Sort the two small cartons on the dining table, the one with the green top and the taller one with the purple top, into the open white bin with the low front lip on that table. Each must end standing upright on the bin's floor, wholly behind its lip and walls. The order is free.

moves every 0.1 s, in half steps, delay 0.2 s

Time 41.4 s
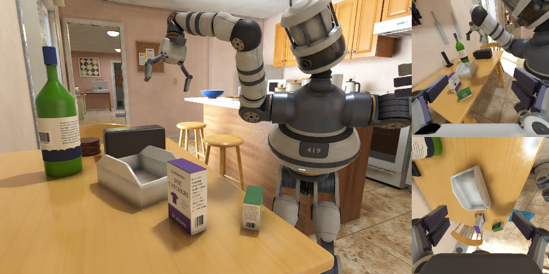C513 R469500448489591461587528541120e529466432 L595498373419517556559524577120e692503383

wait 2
R504506500500500496500
R511514500503502490500
R517524500506504483500e502500499
R523532500510506477500e503498501
R531540503514508469500e502500499
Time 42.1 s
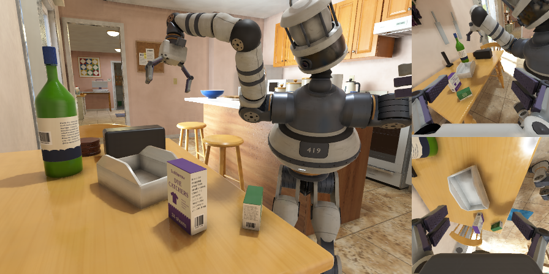C513 R471503448494593463589522540120e529466432 L595498373419517556559524577120e692503383

R540548504520508462500e499502498
R550550507525508458500e499502498
R557550510530508454500e501502497
R564548516537508451500e501502497
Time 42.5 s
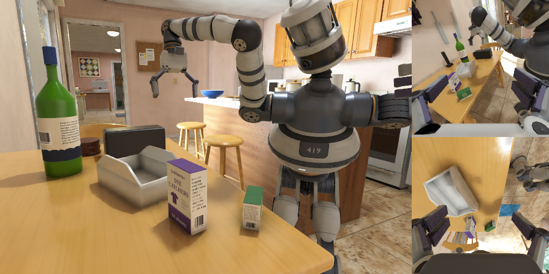C513 R479512449515595474593495536120e529466432 L595498373419517556559524577120e692503383

R569546523545506450500e501502497
R574538530556502451500e502504495
R574528536565498451500e504504494
R568516543573492455500e504504494
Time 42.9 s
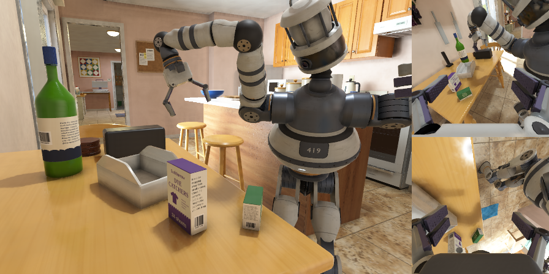C513 R493521453546589499586455524120e530467431 L595498373419517556559524577120e692503383

R557504549580486463500e506504493
R541490551585476471500e508504493
R523478549589464481500e510504492
R501468542593452490500e512504493
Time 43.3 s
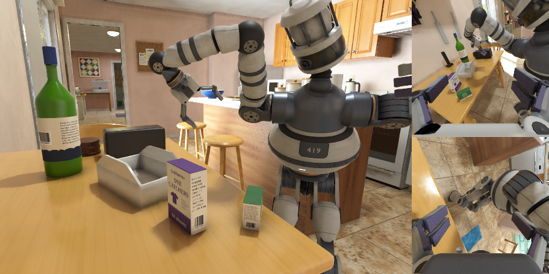C513 R505523461566561545568427498120e531467430 L595498373419517556559524577120e692503383

R475462529591438503500e514504492
R449462507582424512500e514504492
R429474478559412503500e504502499
R417500446534410476500e484500504
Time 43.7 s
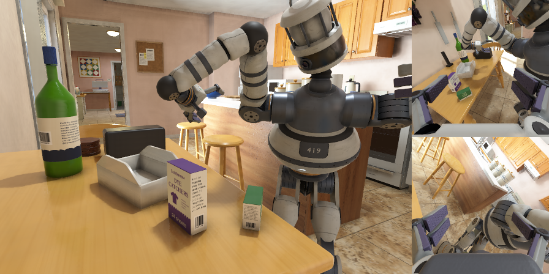C513 R501516468538516591572433481120e533468428 L595498373419517556559524577120e692503383

R415524419518410457500e468498510
R421536395508412450500e460498513
R434542373501410452500e462496517
R451538356494408457500e463496521
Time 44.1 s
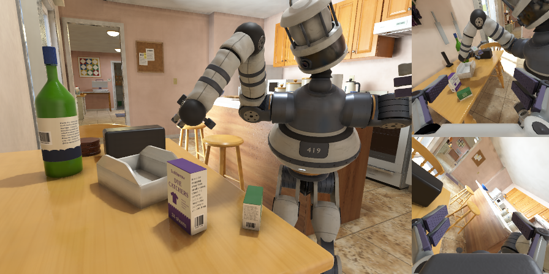C513 R485519453479499598558419512120e528469429 L595498373419517556559524577120e692503383

R472532337488408462500e462494523
R499520329484412463500e462496523
R534506337485420454500e467492526
R575498355495424448500e480492521
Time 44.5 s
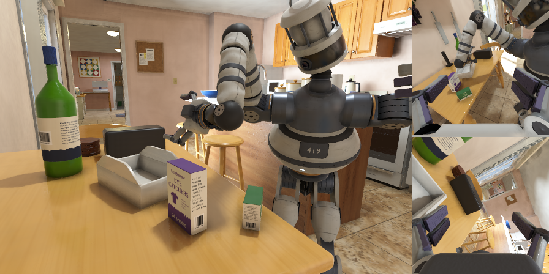C513 R478525423429518568518411542120e521468433 L595498373419517556559524577120e692503383

R629494388514422452500e510488509
R674500424531416463500e541486495
R699504460543412473500e562486489
R694506487548414479500e558490489
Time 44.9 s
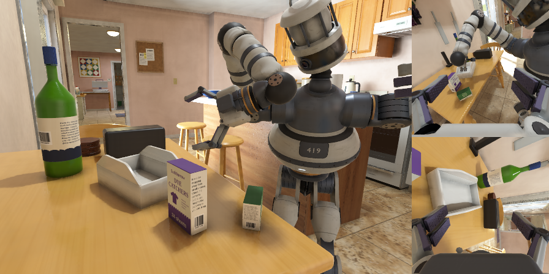C513 R501524398413542526467412533120e523466435 L595498373419517556559524577120e692503383

R653506503544424468500e512498498
R598498505534440448500e445508513
R548486503526456434500e395520528
R520472501518462435500e383530536
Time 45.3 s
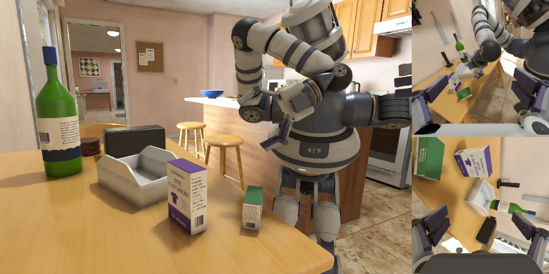C513 R532524396420559493442420485120e526465434 L595498373419517556559524577120e692503383

R509460501510464438500e387538541
R498450505503466445500e398542546
R487446505494470451500e407544549
R480456488479492452500e424540548
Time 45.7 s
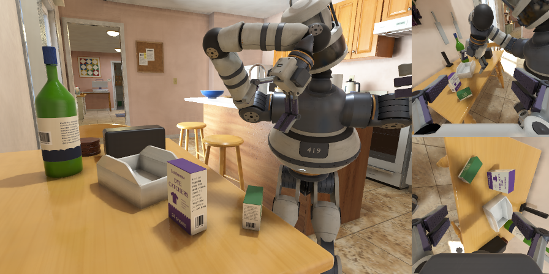C513 R535516396454587481421450463120e504472443 L595498373419517556559524577120e692503383

R484480463471526451500e450528536
R488502447470552456500e476514520
R491512443475558463500e491504510
R491512450478552470500e496502506
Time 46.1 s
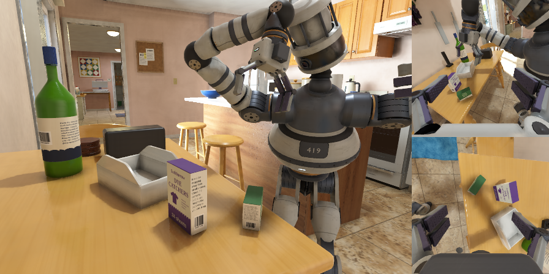C513 R532511391480592467406472480120e493477450 L595498373419517556559524577120e692503383

R490512457481544473500e496502506
R489508461482538477500e496500506
R490508468486532480500e496500506
R491506476490524485500e498500505
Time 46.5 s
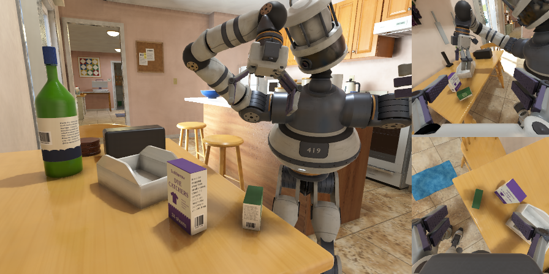C513 R530513381485590460402490514120e493478451 L595498373419517556559524577120e692503383

R492506484493518488500
R496502489495512493500
R498502494497506497500
hold
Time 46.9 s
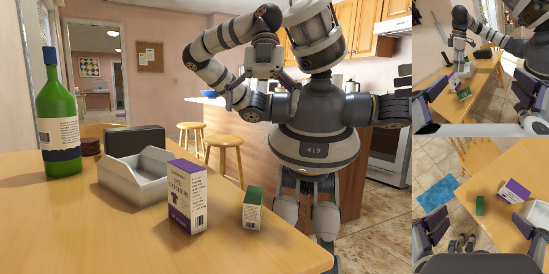C513 R529514378487589457404499528120e493478451 L595498373419517556559524577120e692503383

hold
hold
R501520502500500500486e492514495
R501542504500500500461e484528491
R501568508e478536493
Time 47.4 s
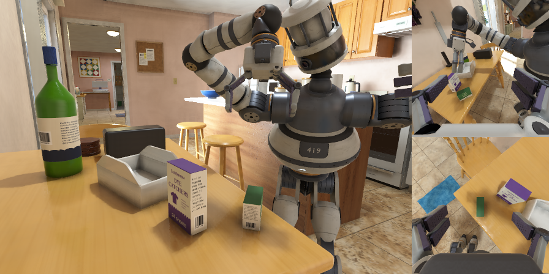C513 R529514377487589456404500529120e492479451 L595498373419517556559524577120e692503383

R503584514500500500460e477538496
R502592512
R501592504502498499460
R499582496501498497471
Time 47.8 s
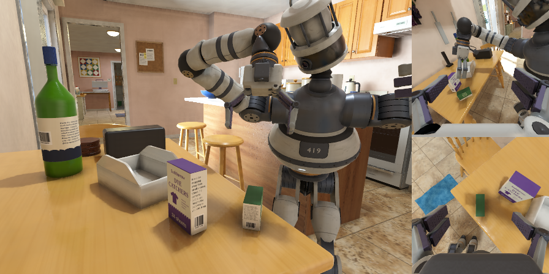C513 R529528379486589456404500529110e488486450 L595498373419517556559524577120e692503383

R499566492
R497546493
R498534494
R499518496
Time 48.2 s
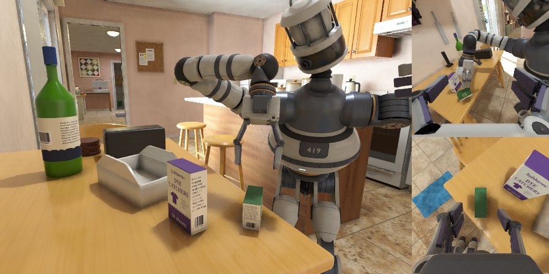C513 R529544378487589456404500529071e486491448 L595498373419517556559524577120e692503383

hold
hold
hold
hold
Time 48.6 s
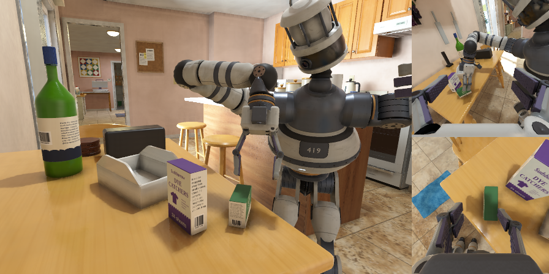C513 R529547377487589456404500529071e486491448 L595498373419517556559524577120e692503383

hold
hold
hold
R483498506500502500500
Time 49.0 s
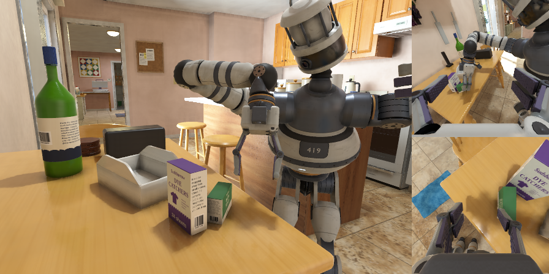C513 R529547377487589456404501529071e486491448 L595498373419517556559524577120e692503383

R464494512e482512526
R443490520500504500500e473518542
R432488524500506500500e471520552
R434492523
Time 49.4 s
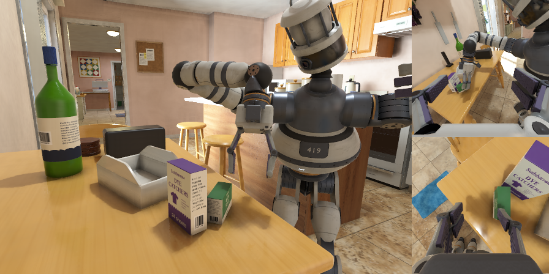C513 R523546380487589456405501530071e483493453 L595498373419517556559524577120e692503383

R444498515501504502500
R463510504
R480514497
R492512497
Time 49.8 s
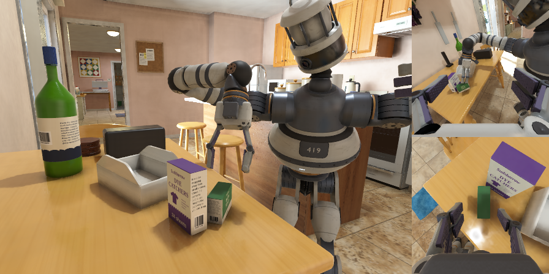C513 R511545383486589457405500532071e479497461 L595498373419517556559524577120e692503383

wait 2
R500500500
hold
R498510494
R495526487
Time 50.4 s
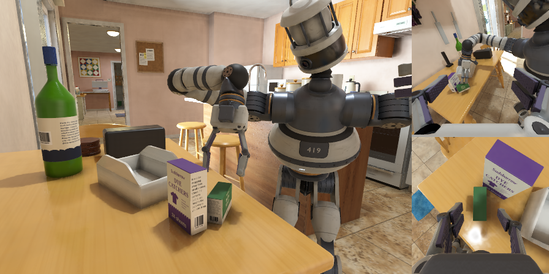C513 R510547383485589457405500533071e478497461 L595498373419517556559524577120e692503383

R494544479
R493554475
R493554475
R494546479
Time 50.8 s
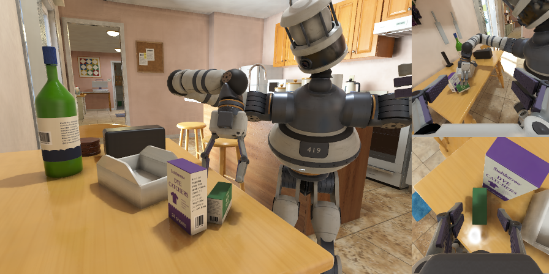C513 R509553380485589457406500533071e479499458 L595498373419517556559524577120e692503383

R495534482500500500492
R496522491
R498512494
hold
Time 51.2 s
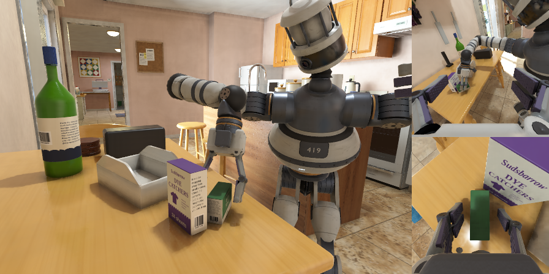C513 R508561376485589458406500533071e479502455 L595498373419517556559524577120e692503383

hold
hold
R500500500499500498460
R499502498499500498460
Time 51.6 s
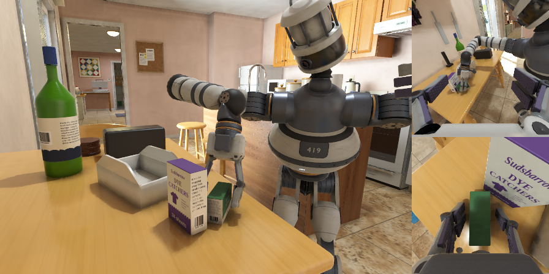C513 R508562375485589458406500533063e479502455 L595498373419517556559524577120e692503383

R499502498500500500470
hold
hold
hold
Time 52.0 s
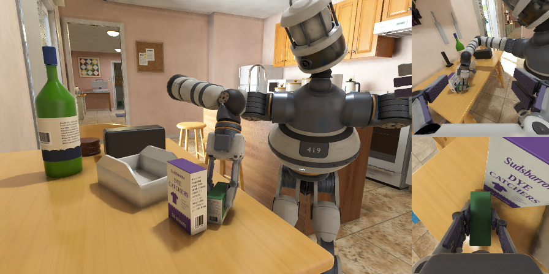C513 R508562375485589457406500533034e479502455 L595498373419517556559524577120e692503383

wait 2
R500476500e498500505
R500446500
R500410500
R498388501500502500500
R493378503500508500500
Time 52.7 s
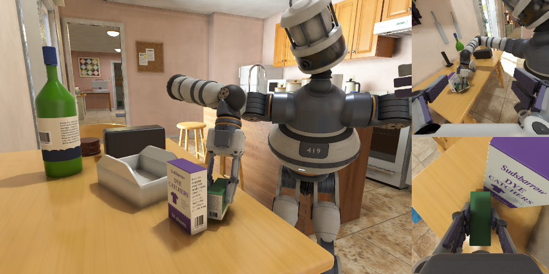C513 R508556375486589457405500533034e479500456 L595498373419517556559524577120e692503383

R485376506500514500500e517454504
R473380514501518502500e514458509
R459388522499518503500e508470516
R438404534498518501500e497488527
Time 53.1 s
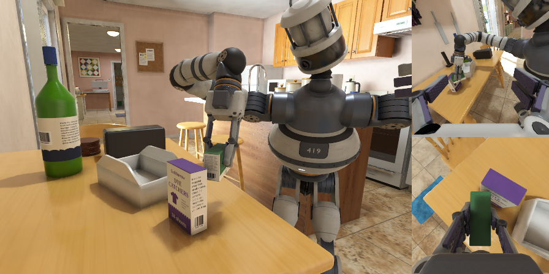C513 R506532376484589458408501538034e482491458 L595498373419517556559524577120e692503383

R421422545500520500500e490502534
R406448556501520502500e483512545
R397472561501520502500
R393502562501520502500
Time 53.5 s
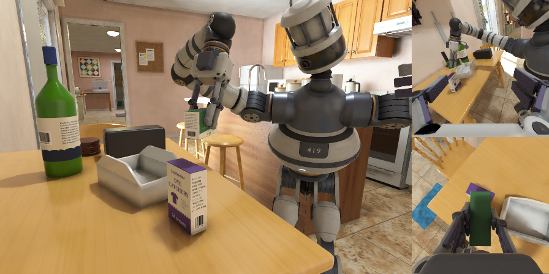C513 R494515384479589460413501549034e480490465 L595498373419517556559524577120e692503383

R397526561501518502500
R404550556501518502500
R416566549501518502500
R437574537503518501500
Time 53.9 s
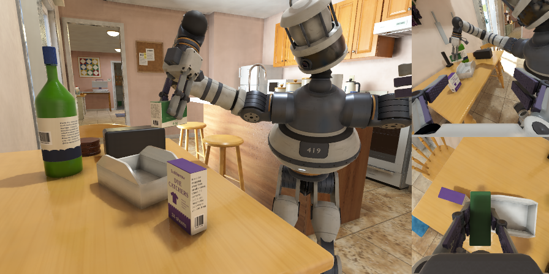C513 R474516396474589463419501559034e476498477 L595498373419517556559524577120e692503383

R461572526502514499500
R480558514500508500500
R492542507500504500500
R496522501
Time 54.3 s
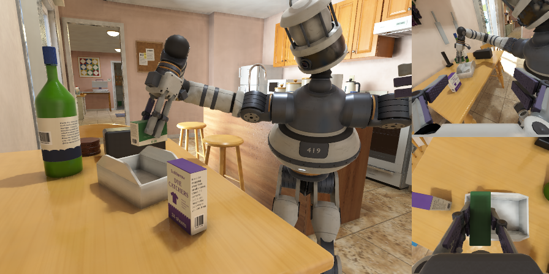C513 R463530403470589467426500567034e474506485 L595498373419517556559524577120e692503383

R500508500
hold
hold
R501524502
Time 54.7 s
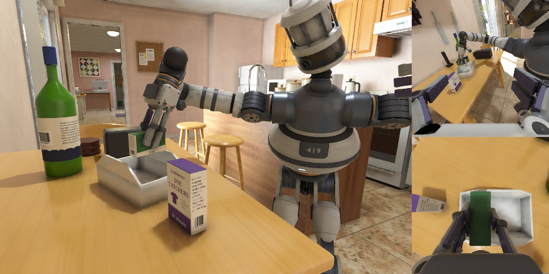C513 R462534404469589467427500568034e474507485 L595498373419517556559524577120e692503383

R501550502
R501574502
R503580501
R503576501
R501566502
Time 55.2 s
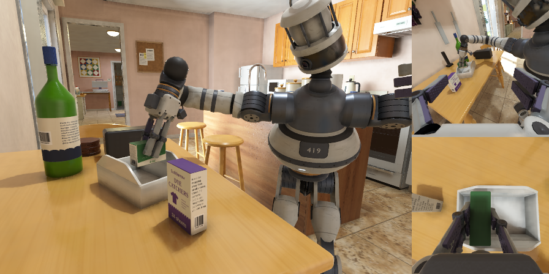C513 R462545404469589467427500568034e474511488 L595498373419517556559524577120e692503383

R500550500
R501538502
R500526500
R501518502500500500519
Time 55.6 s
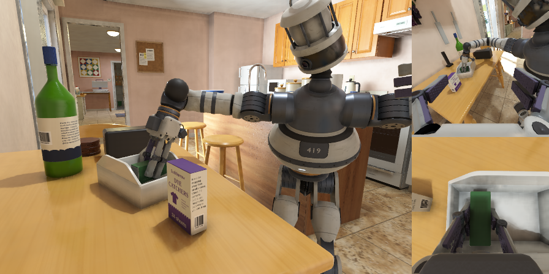C513 R462557404469589467427500568034e474514490 L595498373419517556559524577120e692503383

hold
hold
R500502500
hold
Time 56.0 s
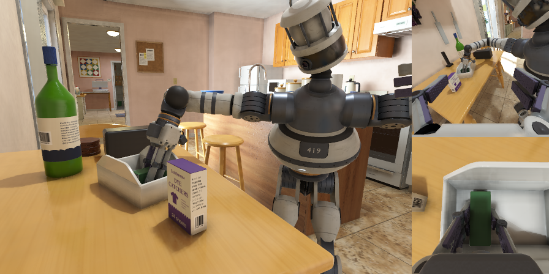C513 R462560404469589467427500568034e474515490 L595498373419517556559524577120e692503383

hold
hold
hold
R500476500
R502450499500500500511
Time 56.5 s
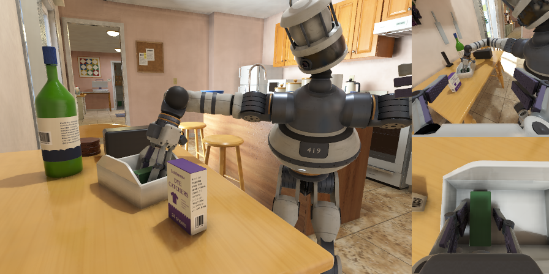C513 R462560404469589467427500568053e474515490 L595498373419517556559524577120e692503383

R507420495498502501500
R517408487499504503532
R537408473497508503500e501462452
R557420459497508503540e505452440
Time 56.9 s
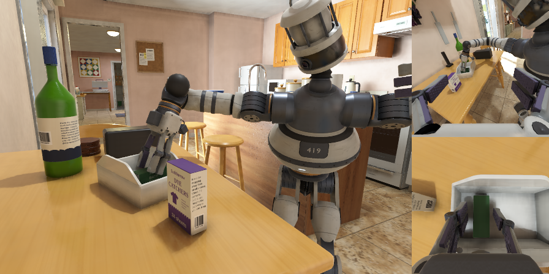C513 R464547403468589467428500569053e474511488 L595498373419517556559524577120e692503383

R572438449497510503540e510448425
R579446444497510503537
R582456441495508504500
R583462436495508504500
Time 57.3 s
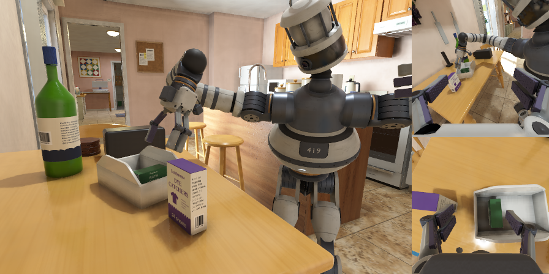C513 R476533394464587467432500574111e475501474 L595498373419517556559524577120e692503383

R582474430495508504500
R577484428495508504500
R560504434497506503500
R540518442496504501500e529498437
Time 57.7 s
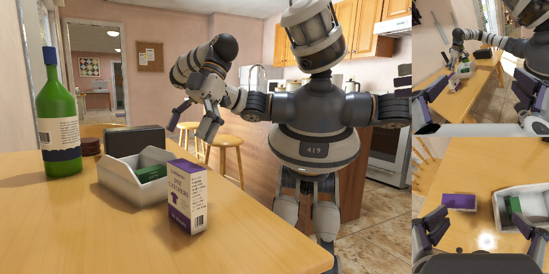C513 R492527380459585467437499578119e483490457 L595498373419517556559524577120e692503383

R514528458496502501500
R499528475
R494518490
hold
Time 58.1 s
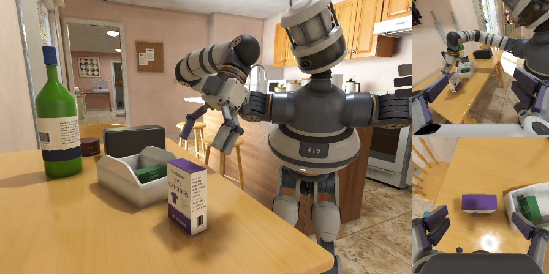C513 R497532371457584467439500580120e487490447 L595498373419517556559524577120e692503383

hold
hold
R491518493
R482534486
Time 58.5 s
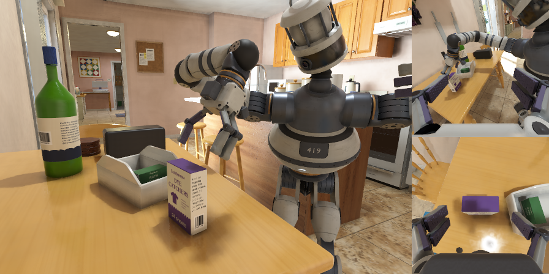C513 R496532371457584467439500579120e486491447 L595498373419517556559524577120e692503383

R473550480
R472552478
R476548481
R482538486
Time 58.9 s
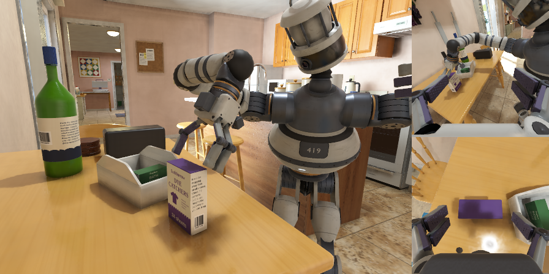C513 R492541367457584467439500579120e485494446 L595498373419517556559524577120e692503383

R488524490
R492516495
R495508498
hold
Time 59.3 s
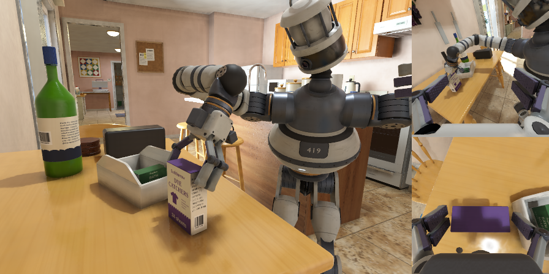C513 R489547365457584467439500579120e485497445 L595498373419517556559524577120e692503383

hold
R502500499500500500466
hold
R500502500
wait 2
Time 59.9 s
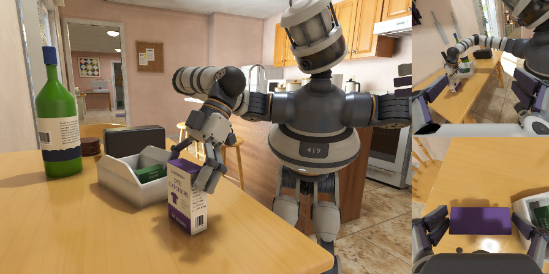C513 R489547365457584467439500579120e485497445 L595498373419517556559524577120e692503383

hold
hold
hold
R499500498500500500495
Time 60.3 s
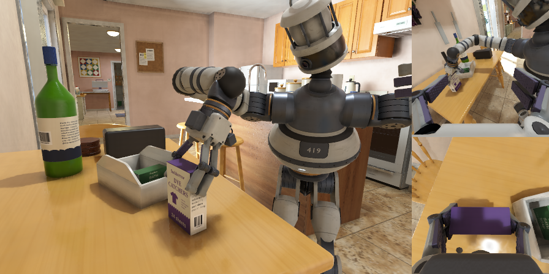C513 R489547365457584467439500579089e485497445 L595498373419517556559524577120e692503383

hold
hold
R500500500
hold
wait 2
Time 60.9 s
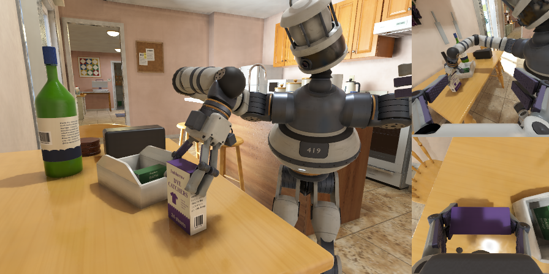C513 R489547365457584467439500579088e485497445 L595498373419517556559524577120e692503383

hold
R500476500
R497448503500502500500e503486503
R487418516500510500500e504474511
R472412532500518500500e503470518
R454420554500524500500e495472536
R439434570501526502500e484482549
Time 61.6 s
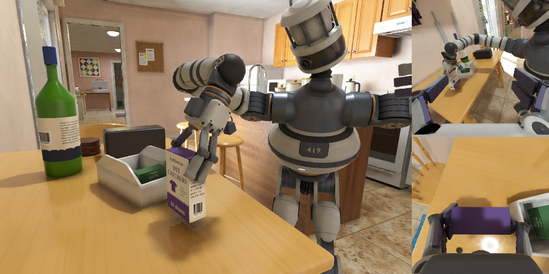C513 R487536367456584468442500582088e485493447 L595498373419517556559524577120e692503383

R427450584501528502500e477494558
R424460587502528499500
R423470590502530499500
R423472590503530501500
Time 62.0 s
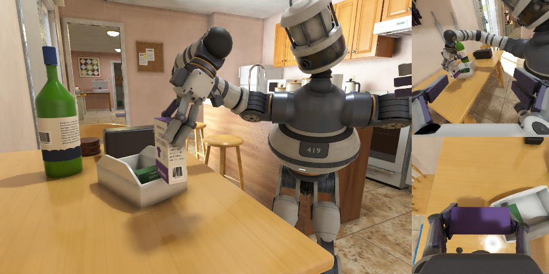C513 R475524381451584476457501590088e482491459 L595498373419517556559524577120e692503383

R423476590503530501500
R422480592503530501500
R420486593501530502500e483526556
R424492591501528502500e485528551
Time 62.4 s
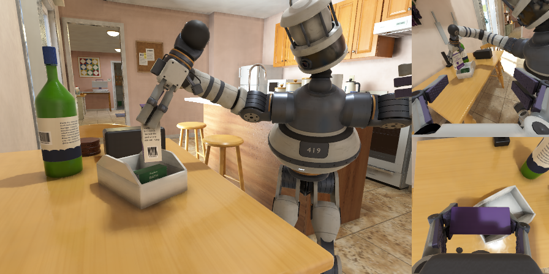C513 R461518399448584486475501597088e478493471 L595498373419517556559524577120e692503383

R432498580503526501500e489528543
R444502566503522501500
R460512546503514501500
R475516529e493524516
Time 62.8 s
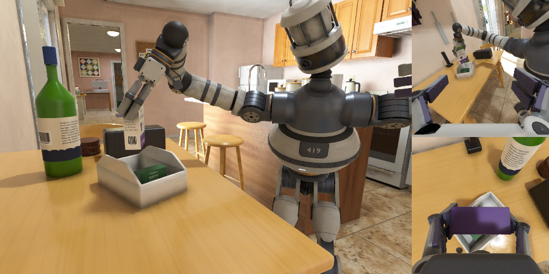C513 R447517416447584495492501600088e476498480 L595498373419517556559524577120e692503383

R487512516
R496506506500502500500
hold
hold
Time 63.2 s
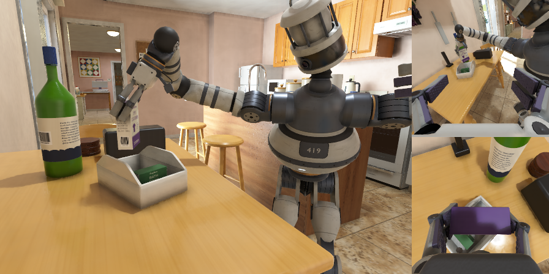C513 R442519421446584498496500600088e475502482 L595498373419517556559524577120e692503383

hold
R501524502
R501548502
R501574502
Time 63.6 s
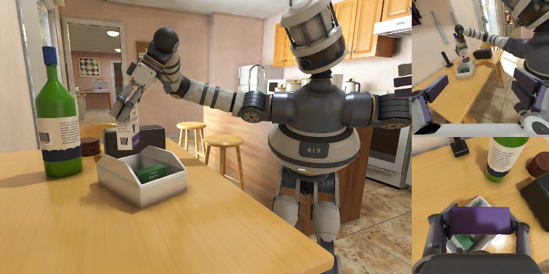C513 R443520421446584498497500600088e475502483 L595498373419517556559524577120e692503383

R500580500
R500578500
R500566500
R503550501
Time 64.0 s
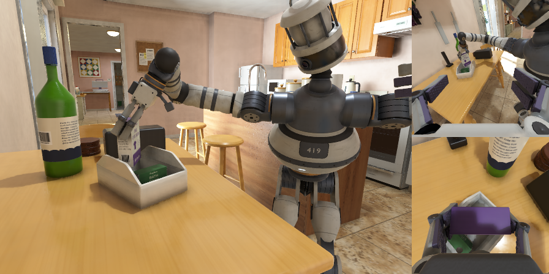C513 R443536421446584499497500600088e474508486 L595498373419517556559524577120e692503383

R503538501
R500526500
R500518500500500500520
hold
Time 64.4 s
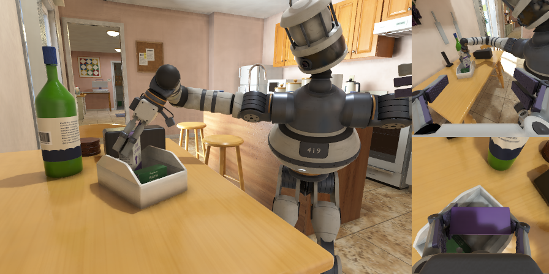C513 R443544421446584498497500600088e474511488 L595498373419517556559524577120e692503383

R500502500
hold
R500500500
hold
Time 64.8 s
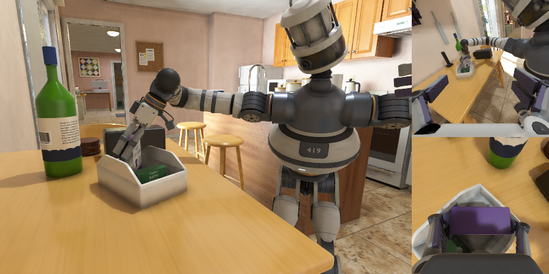C513 R443545421446584498497500600090e474511488 L595498373419517556559524577120e692503383

hold
hold
R500476500
R500452500500498500500
R502428499500492500500
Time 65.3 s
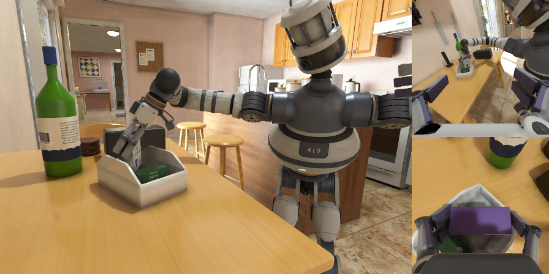C513 R443544421446584499497500600108e474511488 L595498373419517556559524577120e692503383

R503422501500484500500
R510424505500474500500e501494502
R519436510500466500500e501506513
R530450516501462502500e501510519
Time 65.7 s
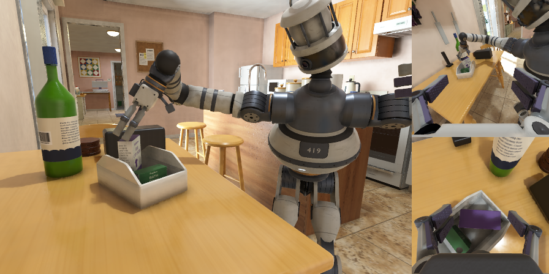C513 R444529422446584492487501599108e474508488 L595498373419517556559524577120e692503383

R538458520501462502500e501512525
R538470522500468500500e502512521
R536482521502474499500
R531492518502484499500
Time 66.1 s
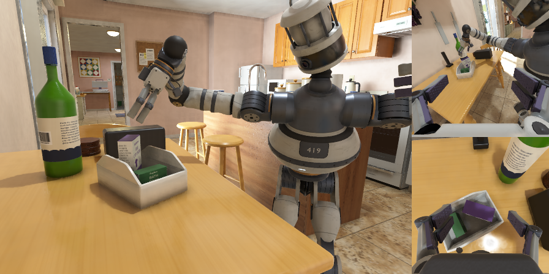C513 R451520425449584479462501593108e475511493 L595498373419517556559524577120e692503383

R527496515502492499500
R516500509
hold
R500500500
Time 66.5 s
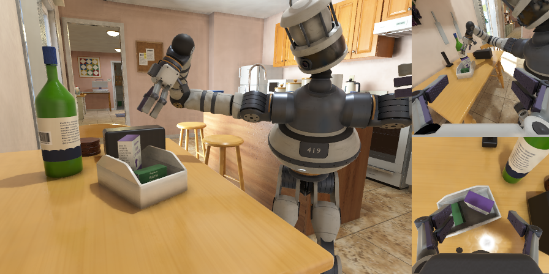C513 R456519428451584476455500589108e475512495 L595498373419517556559524577120e692503383

hold
hold
hold
hold
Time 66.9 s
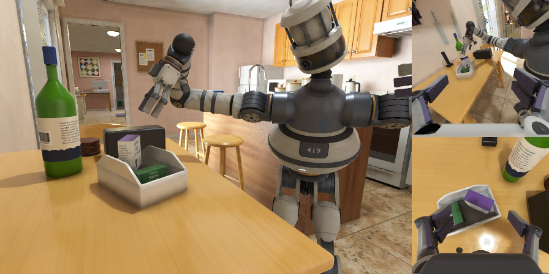C513 R456519428451584476455500590108e475512495 L595498373419517556559524577120e692503383

hold
hold
hold
hold
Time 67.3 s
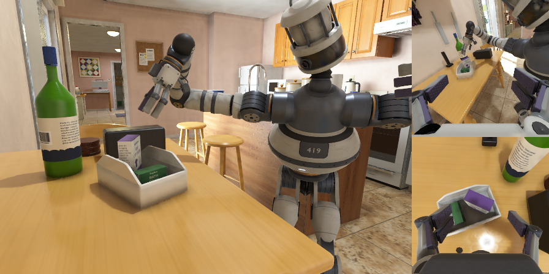C513 R456519428451584476455500590108e475512495 L595498373419517556559524577120e692503383

hold
hold
hold
hold
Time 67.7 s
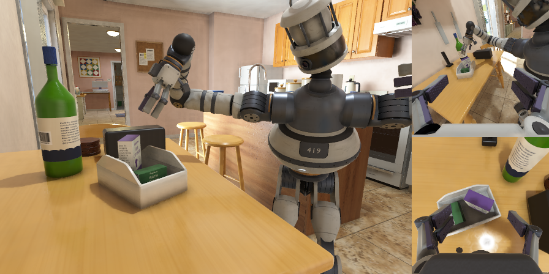C513 R456519428451584476455500590108e475512495 L595498373419517556559524577120e692503383

done
